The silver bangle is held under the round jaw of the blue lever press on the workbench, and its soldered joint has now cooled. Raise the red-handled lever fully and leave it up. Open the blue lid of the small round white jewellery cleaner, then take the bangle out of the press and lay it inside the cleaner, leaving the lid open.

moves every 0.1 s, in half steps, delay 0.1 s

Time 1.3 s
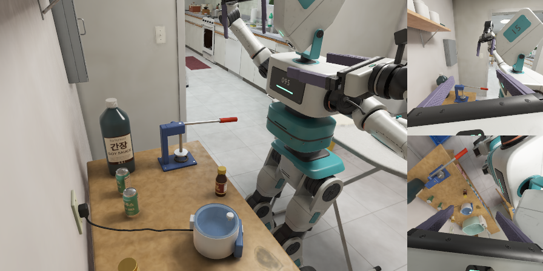C530 R535545515506590457595482476128e527536599 L566547426451507587586485550128e644600386

hold
R500506502498500498500
R498518508495502495491
R496536518490506490500
R496558526485508484486
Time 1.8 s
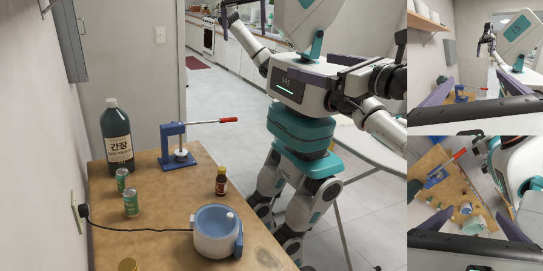C530 R535546516507589455595480475128e526538601 L566547426451507587586485550128e644600386

R495576534479510481500
R494584538478512479480
R494588540478514477500
R492588539479514475493
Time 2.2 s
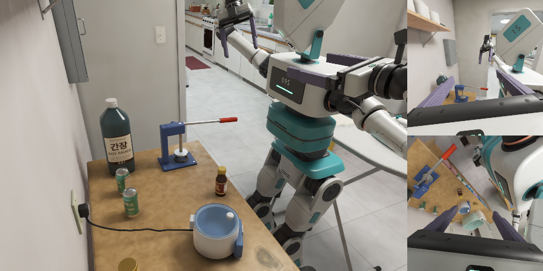C530 R534562523515580442589464472108e525556619 L566547426451507587586485550128e644600386

R490588539479516475500
R489588541479516475493
R489590541481516475500
R489588541481518475491
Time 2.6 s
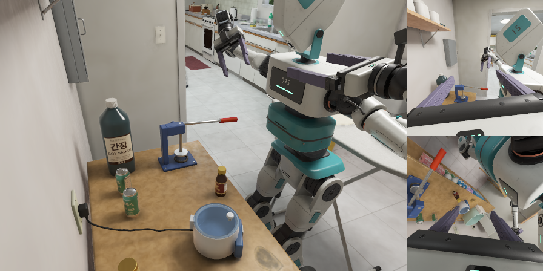C530 R532581531521565427577443471094e538581638 L566547426451507587586485550128e644600386

R489588541483520476500e614580539
R491590541483520476493
R492590539485518476500
R492592539487520477493
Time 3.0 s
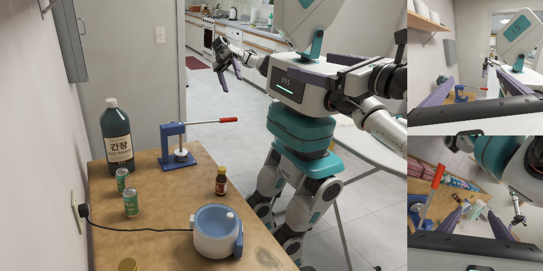C530 R530604541520547414558423471078e564598647 L566547426451507587586486550128e644600386

R492592537487520477500e593530497
R494592538489520477500e579524492
R494594536491520478500e565514492
R495596532491520476500e551510492
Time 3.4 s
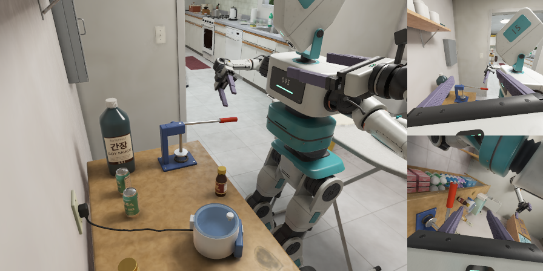C530 R529624549514534407539412474071e584605647 L566547426451507587586485550128e644600386

R498592520492520478500e533512491
R497586503494516482500
R501566478497510487500
R503540449
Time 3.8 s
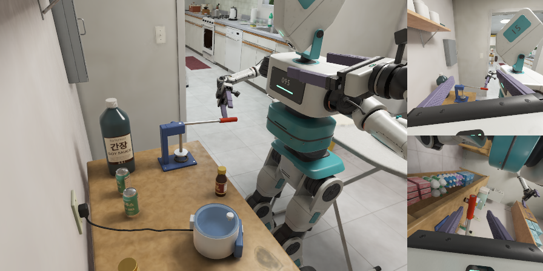C530 R529644552506525403521405477071e592608645 L566547426451507587586486550128e644600386

R504520444e473508502
R503510458e479506502
R501504478
hold
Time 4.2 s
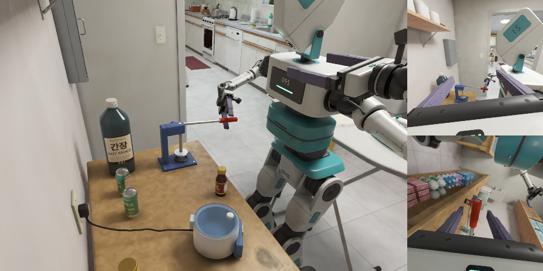C530 R529648542506525403519405476071e587610645 L566547426451507587586486550128e644600386

hold
R498500500500502500460
R498500500500502500460
R500500500500500500460
hold
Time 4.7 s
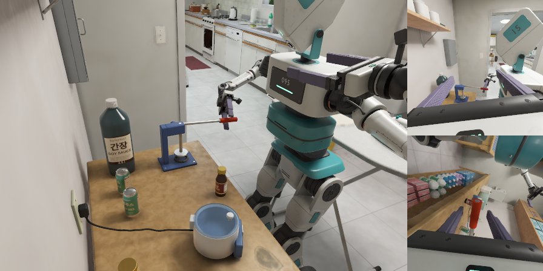C530 R529648541505526403519405476071e586610646 L566547426451507587586485550128e644600386

R500500500500500500460
R500500500500500500460
R500500500500500500469
hold
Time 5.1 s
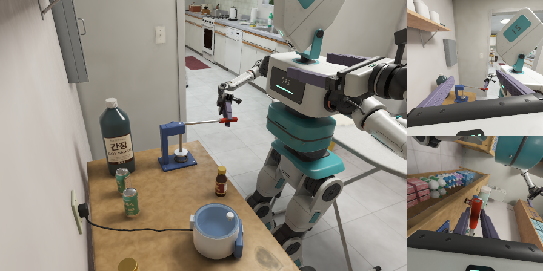C530 R529648541505526403519405476031e586609646 L566547426451507587586485550128e644600386

hold
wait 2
R500492500500500498500 L502506500498498500500
R502480500503500495500 L506518499496496501490
R502460500507500485500 L517540497491490502500
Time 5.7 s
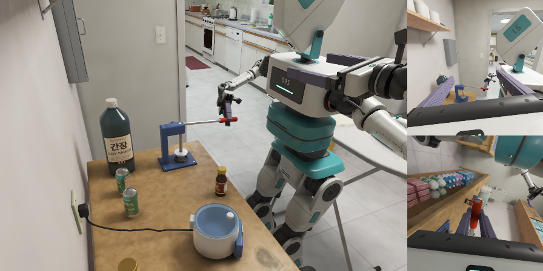C530 R529648541505526404519405475024e586609646 L566548426450508586585486550128e643601386

R500440500509500477500 L526562495485484503481
R498426498512500472500e478468508 L528582492479478502500
R493416496513498468500e467472509 L529596490478474499479
R487412493513498466500e453476508 L525604489476474497500
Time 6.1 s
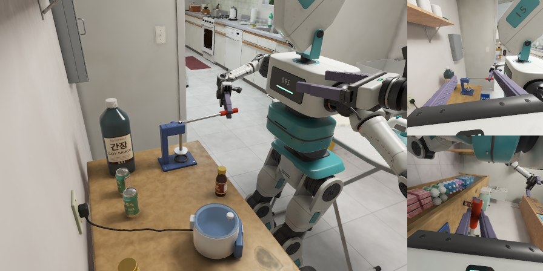C530 R529636541510532406503405468024e583602648 L571560425440515579579493561109e641617390

R481414492513500466500e442478504 L515608487477474493490
R476414489513500466500e427478499 L503610484477476491500e524562550
R470416485511500466500 L495610485480476490494e556546555
R465420484511500466500 L483608482481476486500e558536553
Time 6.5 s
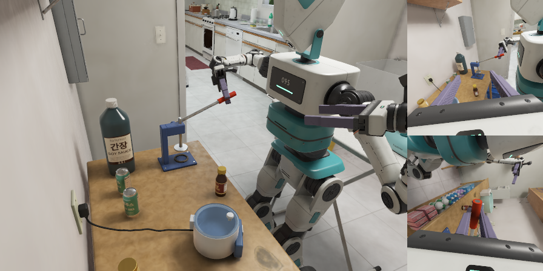C530 R525617540520539410479412457024e570596648 L574584422426528561564503577089e642635401

R461422481511500466500 L472604480483474482490e543528548
R453426480513500466500 L460600477486474481500e532520540
R450430477513502466500 L450596475486474479491e525510526
R446434476513502466500 L442588473487474477500e517496508
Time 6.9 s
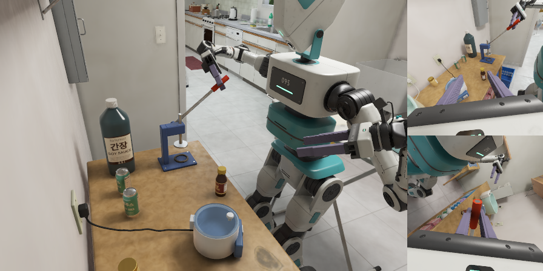C530 R517600536531542415457426448024e548590644 L568607418420544541548506587073e653642412

R440438473513502466500 L436580474489476475493
R436444472513502466500 L432570473493476474500
R434450472513502466500 L432564473493474474494
R433456471513502468500 L430554473496474472500
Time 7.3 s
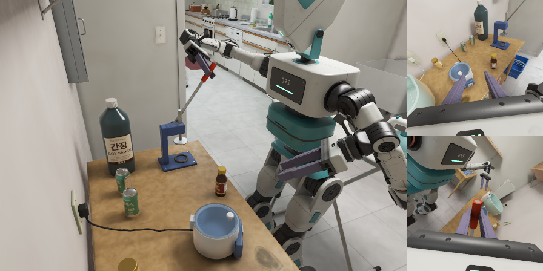C530 R504586530542542420440447440024e529581632 L555625412424561523533506594057e655639410

R434464472513502470500 L430546475498476473495
R446474476509504475500 L440536477497480477500
R466486485505504485500 L453524482500482482500
R477492491502504490500 L463518482501484484500e458432458
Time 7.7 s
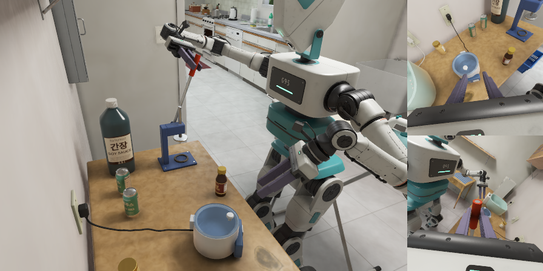C530 R491578525552539424430468436024e515575617 L540636407436576508518504598046e649621394

R479494491504504493500 L465516480501484484500e442474473
R481494492504502493500 L461516479502484482500e410522489
R483496492504502493500 L455518482502484480500e395532496
R487496493503502495540 L456518484503482478500e398518499
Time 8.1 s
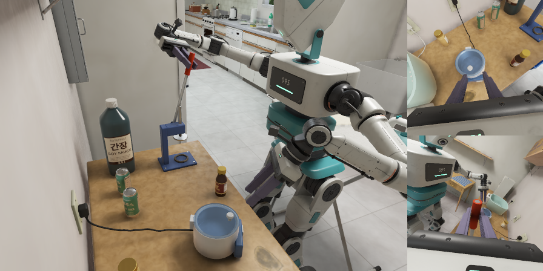C530 R487577523554537425428474436024e512573611 L532641403446584502506502600046e635615388

R493498496500502498540 L463518484501482476500
R497500497500502500540 L474514488502486480500
R496500499500502500540 L483510494501490488500
R502502500500502500520 L493506496499494494500
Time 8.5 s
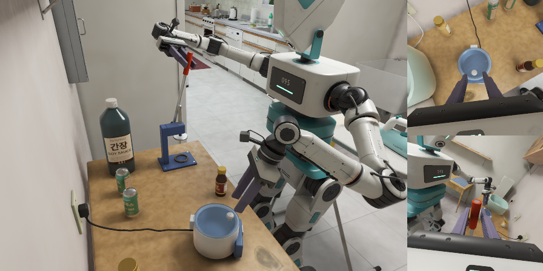C530 R485576522555537425427476436034e510573609 L524644400460592498495500600046e615618389

hold
hold
hold
hold
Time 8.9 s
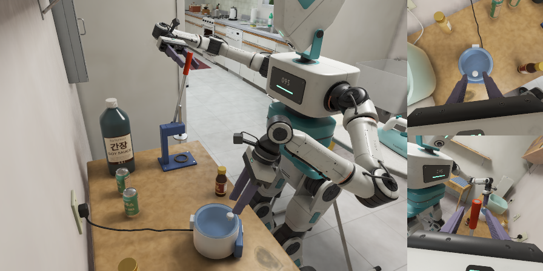C530 R485576522554537424427476436065e511573609 L523645400464593497492500600046e612618390

R500500502
hold
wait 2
R494496507 L496512499
R486492516 L492524500
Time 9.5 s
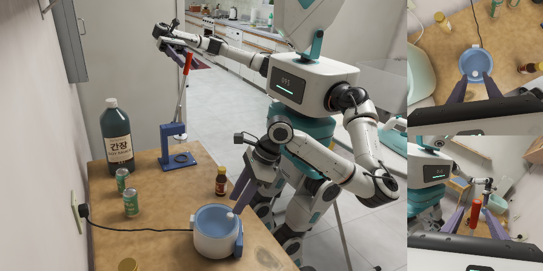C530 R485576522554537424427476436065e511573609 L523645400464593497492500600046e612618390

R475484529 L486536499502500498500
R470478547 L482542498
R472478564500504500500 L486536499
R480484575500510500500e517490526 L490526500500500500471
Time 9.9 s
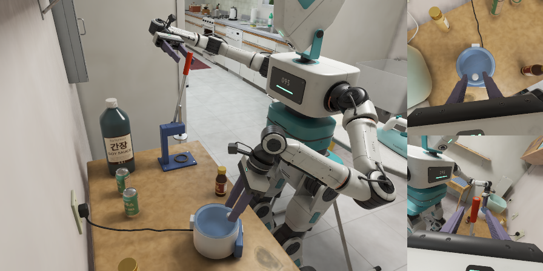C530 R479572530554537424426476437065e510572607 L519653399465594498492499600046e611621391

R506500579500518500500 L496514499
R529512576500522500500
R534516569500522500500
R529516555502520498500
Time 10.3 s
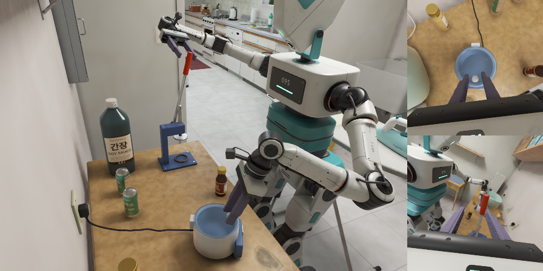C530 R482573547542536417418476448065e519574621 L519656399465594498492499600027e611622392

R521512537502514498500
R511506523500508500500
R504502511 L498500500500500500495
R502502502
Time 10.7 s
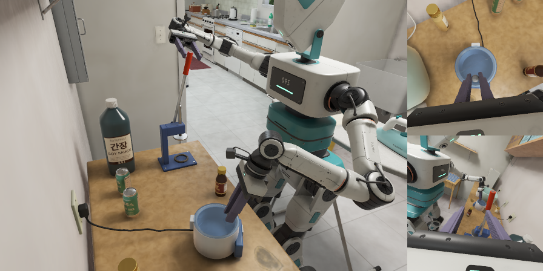C530 R486575555534537413413476456065e529579632 L519656399465594498492499600021e611622391

hold
hold
L496490501498500500500
L494480501496500499500
L487466501495500497500
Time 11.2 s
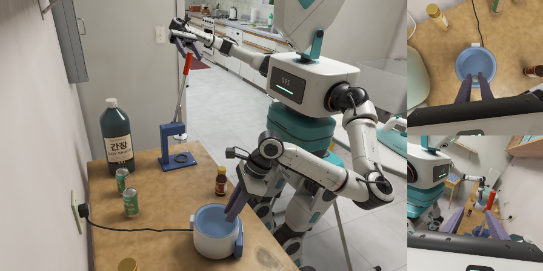C530 R486575555534537414414476456065e529579632 L519656399465594497492500600021e610621391

L479452502495502495500
L467442501493502494500
L458442503491504494500e436452503
L448446503491506492500e436436503
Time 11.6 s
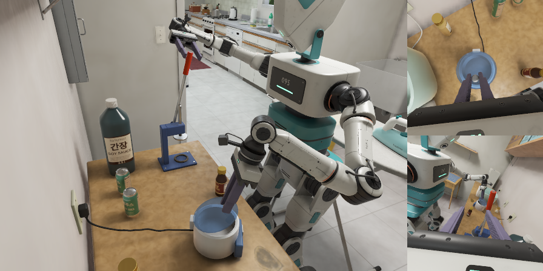C530 R486575555534537414414476456065e529579632 L515645399469595493493505600021e600617392

L442452504493506492500e433430508
L436462505495506493500e433440518
L430472503495506493500e430450530
L425482504495508493500e426458541
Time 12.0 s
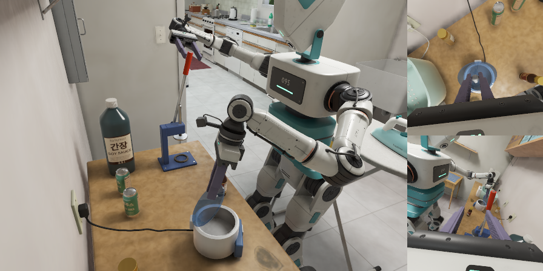C530 R486575555534537414414476456065e529579632 L505635400475596489497510599022e586603394

L425492504495508493500
L432502504497508493500
L442508504499508494500
L458510503499506496500
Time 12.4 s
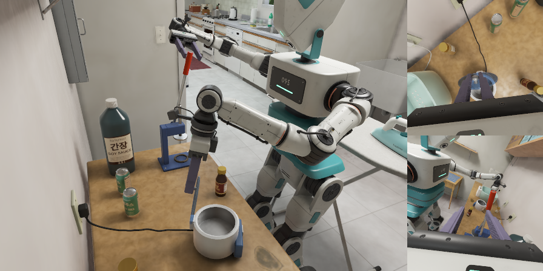C530 R486575555534537414414476456065e529579632 L488631401481597488504513599021e570594405

L475510501
L488508499
hold
hold
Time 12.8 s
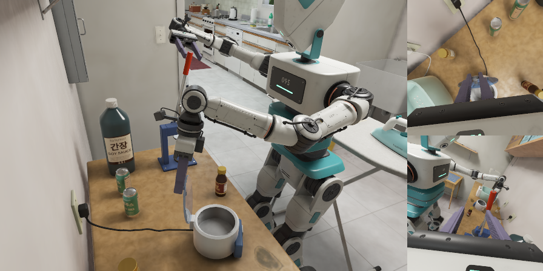C530 R486575555534537414414476456065e529579632 L482632401484598488507514599021e564590411

hold
L496504499500500502514
hold
hold
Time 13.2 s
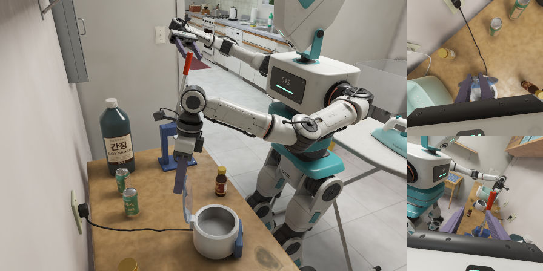C530 R486575555534537414414476456065e529579632 L482632401484598488507514599021e564590411

L498504500
hold
hold
L500498500
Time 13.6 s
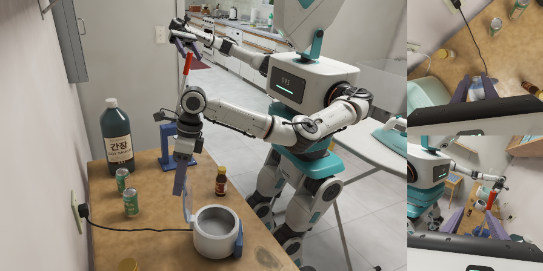C530 R486575555534537414414476456065e529579632 L482633401483598487507514599035e564591411

L500488502
L501474504
L504450509502502500500
L506432520504502501500
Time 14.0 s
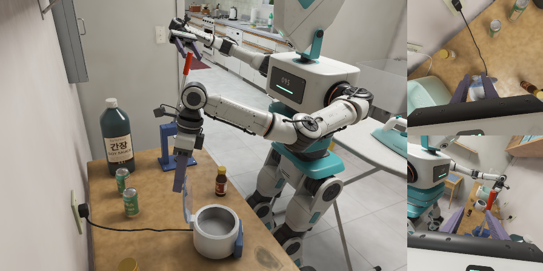C530 R486575555534537414414476456065e529579632 L482629402483598488507514599035e564589411

L506446550507506506500
L503478582512512511500
R500500500 L504510597514512511500e514532483
L502528603514510509500e511534488
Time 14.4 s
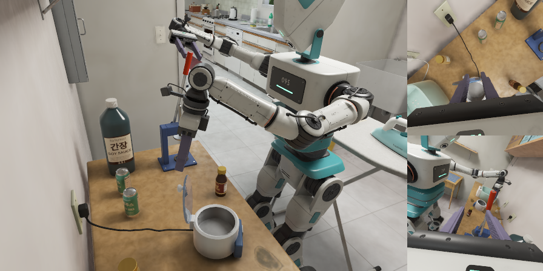C530 R486575555534537414414476456065e529579632 L483620415477597495512508599035e565587410

L502542603512510509500
L501546600510510508500
L502548597510510508500
L502550597510510508500
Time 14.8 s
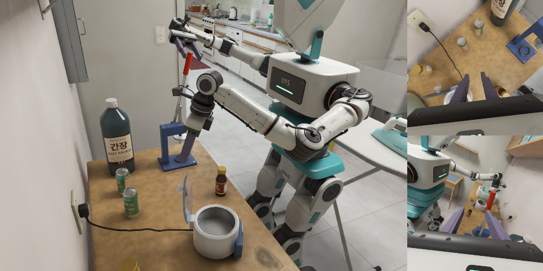C530 R486575555534537414414476456065e529579632 L484627435471596504518502598035e566596409

L502550595509508508500
L502550595509508508500
L500550594507506508500
L502552595505506507500
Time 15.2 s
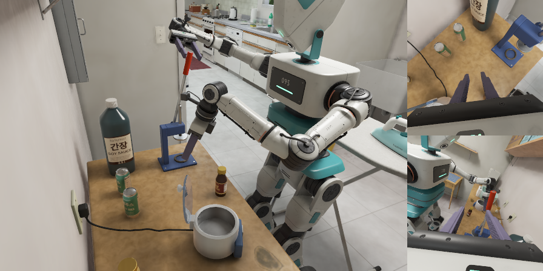C530 R486575555534537414414476456065e529579632 L484640458465593513525496597035e566605411

L503550593505506507500e491544533
L501550592505506507500
L501548592505506507500
L500548594503504507500
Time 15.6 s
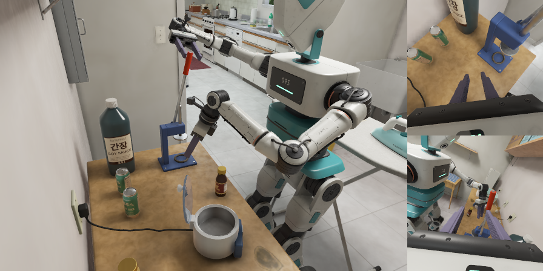C530 R486575555534537414414476456065e529579632 L485651479461590517529495595035e564614419

L500546594500504508500
L500544594500504508500
L498542594501502506500
L494542593501502506500
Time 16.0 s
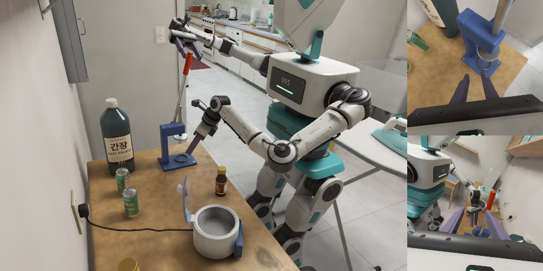C530 R486575555534537414414476456065e529579632 L485660497457588518532496595035e561621429

L490542584498502508500
L487540571496500507500
L486530546
L487522524500500502500
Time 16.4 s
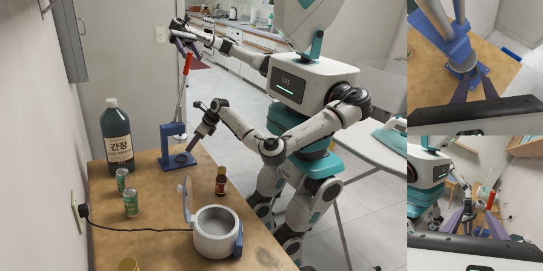C530 R486575555534537414414476456065e529579632 L483669515453586517533499594035e557624443

L492512509
hold
hold
hold
L494506501
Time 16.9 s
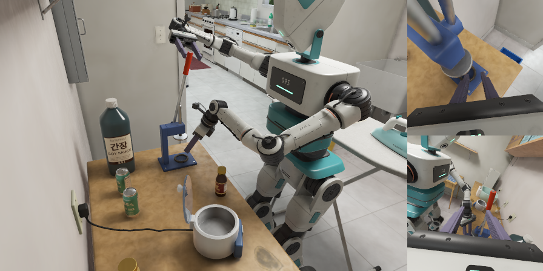C530 R486575555534537414414476456065e529579632 L481672519452586517533500594035e557625446

L487512503500500502500
L480522506
L476528509
L476528507
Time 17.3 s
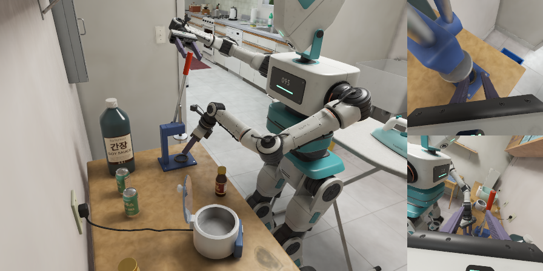C530 R486575555534537414414476456065e529579632 L478675520452586517533500594035e556625448

L482524506
L489518504
L491514502
hold
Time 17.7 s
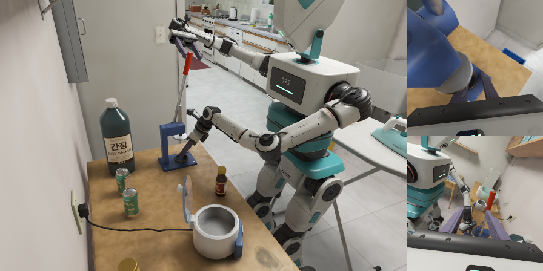C530 R486575555534537414414476456065e529579632 L475680521452586517533500594035e556625452

hold
hold
L500500500500502500465
hold
hold
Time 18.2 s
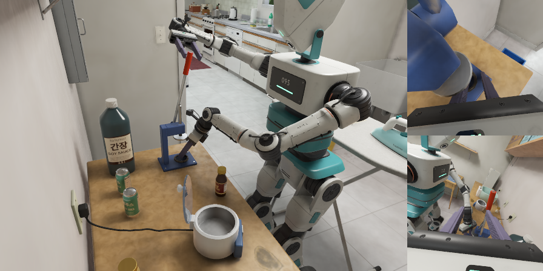C530 R486575555534537414414476456065e529579632 L474681521451586517533500594035e556626453

hold
hold
hold
hold
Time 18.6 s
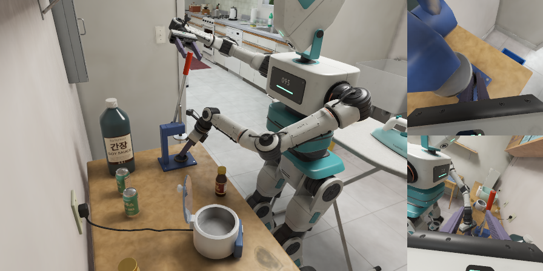C530 R486575555534537414414476456065e529579632 L474681521451586518534500594009e556626453

hold
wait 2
L507494497
L513484495
L516472491500498502500
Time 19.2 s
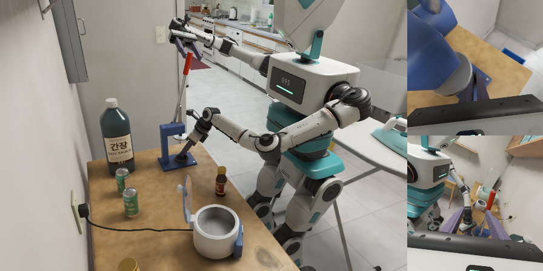C530 R486575555534537414414476456065e529579632 L475680521452586517534500594009e556626452

L522464484499498506500
L533452468498498510500
L542442450496498511500
L546436436496496511500e523500431
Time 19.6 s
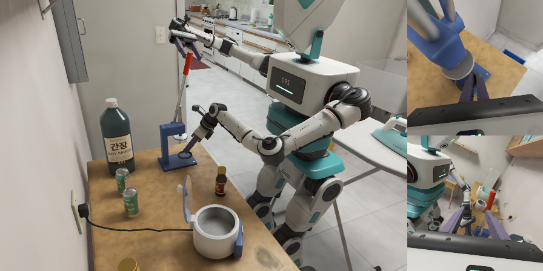C530 R486575555534537414414476456065e529579632 L480672517447583516533502594009e558625444

L548436428496496509500
L545438424496494507500
L542440417496492507500
L539444412497490505500
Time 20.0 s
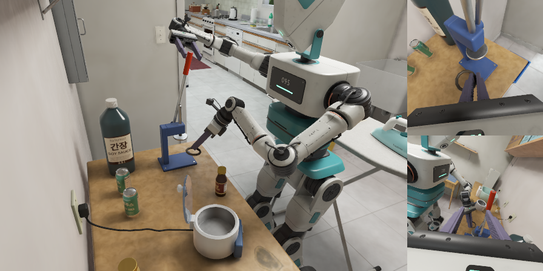C530 R486575555534537414414476456065e529579632 L490658502440579512529507595009e563624428

L536450408497490503500
L531454404499488504500
L529458402500488502500
L526466397500486500500
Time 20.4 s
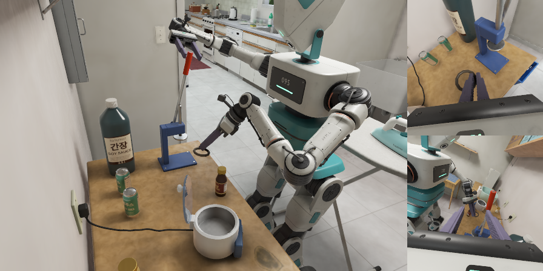C530 R486575555534537414414476456065e529579632 L498647482436577507522509597009e572621413

L521472392500486500500
L517480391500484498500
L515486391501482496500
L513496390503482497500
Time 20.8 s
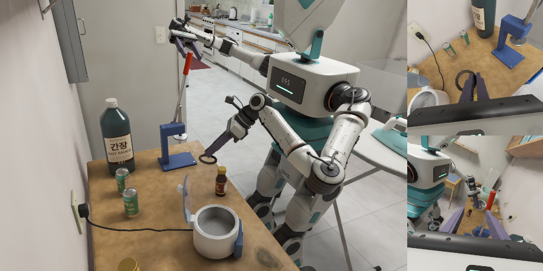C530 R486575555534537414414476456065e529579632 L503641459436577501511509599009e585617400

L510504388503480497500
L505512389503478495500
L503518390504478493500
L503528392506476491500
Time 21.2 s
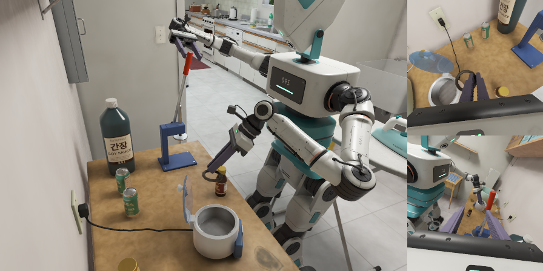C530 R486575555534537414414476456065e529579632 L505641434439579493497506600009e598614392

L500538396506474491500
L497544407506474489500
L498546424506476489500
L501536449506482493500
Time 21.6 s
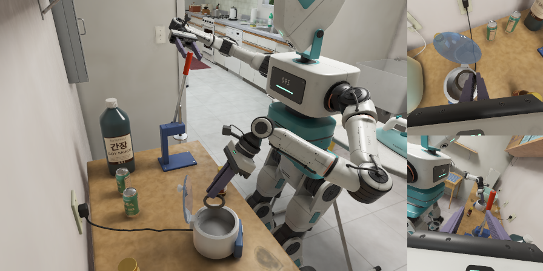C530 R486575555534537414414476456065e529579632 L505648414446583487481502598009e605614389

L502524474503488497500
L500512492500494498500
L500504500
hold
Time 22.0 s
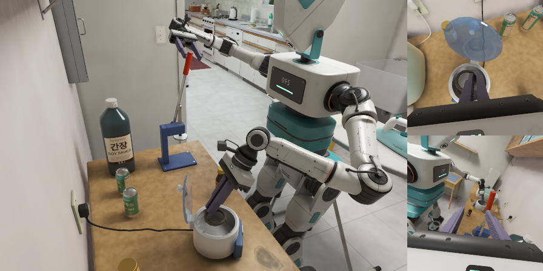C530 R486575555534537414414476456065e529579632 L505655405452586484469500595009e606615390

hold
L500510498502500502500
L499522494503500507500
L501542494503500507500
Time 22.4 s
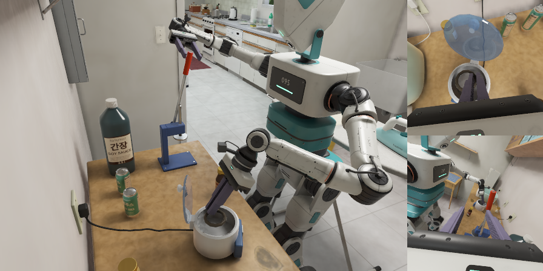C530 R486575555534537414414476456065e529579632 L505656404451586485469499595009e606615390

L501556496501500504500
L500552498499500504500
L500540500
L500528500e504502501
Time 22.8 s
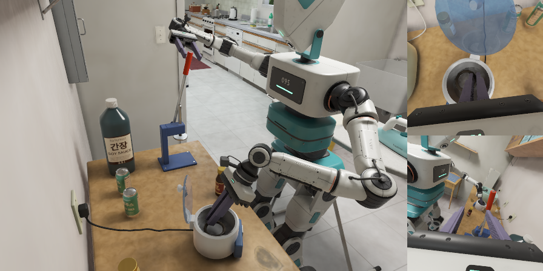C530 R486575555534537414414476456065e529579632 L505667403448584486469497595009e611619390

L500520500500500500510
L500510500500500500508
hold
hold
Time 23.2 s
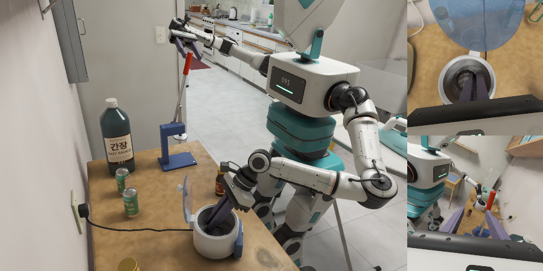C530 R486575555534537414414476456065e529579632 L505671403448584485469497595009e612619390

hold
hold
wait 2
L502486500
L506470501
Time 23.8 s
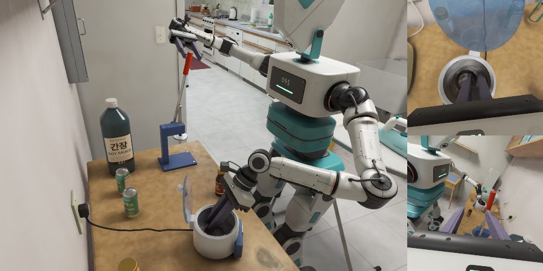C530 R486575555534537414414476456065e529579632 L505671404448584486469497595017e612619390

L510446502
L513424505500500498506
L523410509501500496500
L532404511502500492518
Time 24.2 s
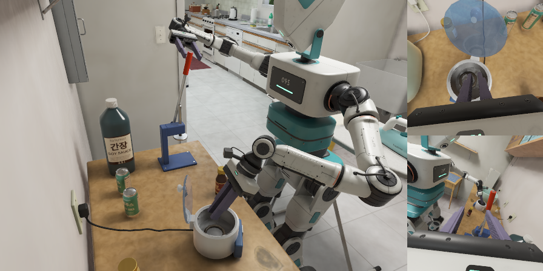C530 R486575555534537414414476456065e529579632 L507657404448584486469497595017e612615389

L544406514503500488500
L552410517503502484531
L552418517504500482500
L546428514503500484512
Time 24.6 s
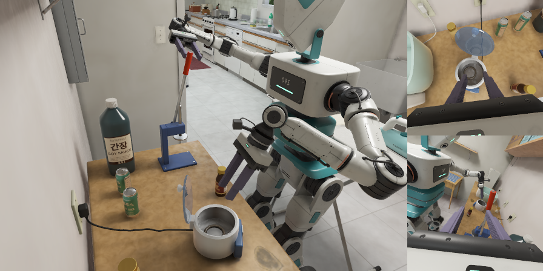C530 R486575555534537414414476456065e529579632 L517636407456589487469498595048e610607386

L532448511501500488500
L521468509500500492500
L509486504
hold
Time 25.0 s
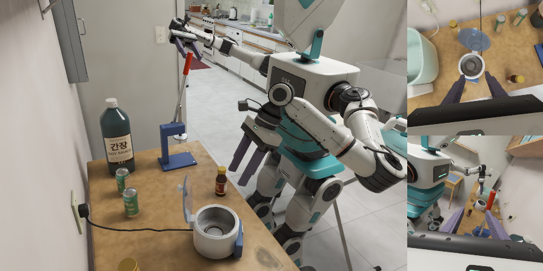C530 R486575555534537414414476456065e529579632 L524626410462592488469500595060e606602386

hold
hold
hold
hold
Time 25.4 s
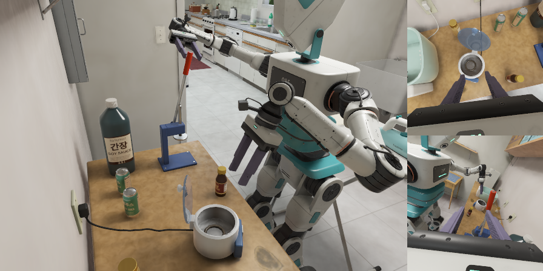C530 R486575555534537414414476456065e529579632 L524626410463592488469500595060e606601386

hold
hold
hold
hold
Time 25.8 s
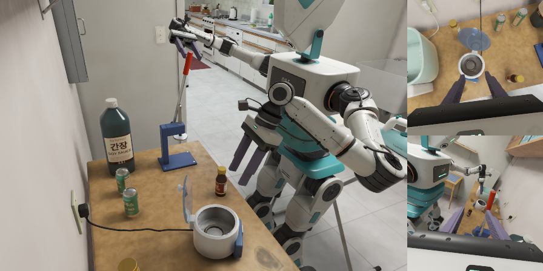C530 R486575555534537414414476456065e529579632 L524626409463592488469500595060e606601386

done
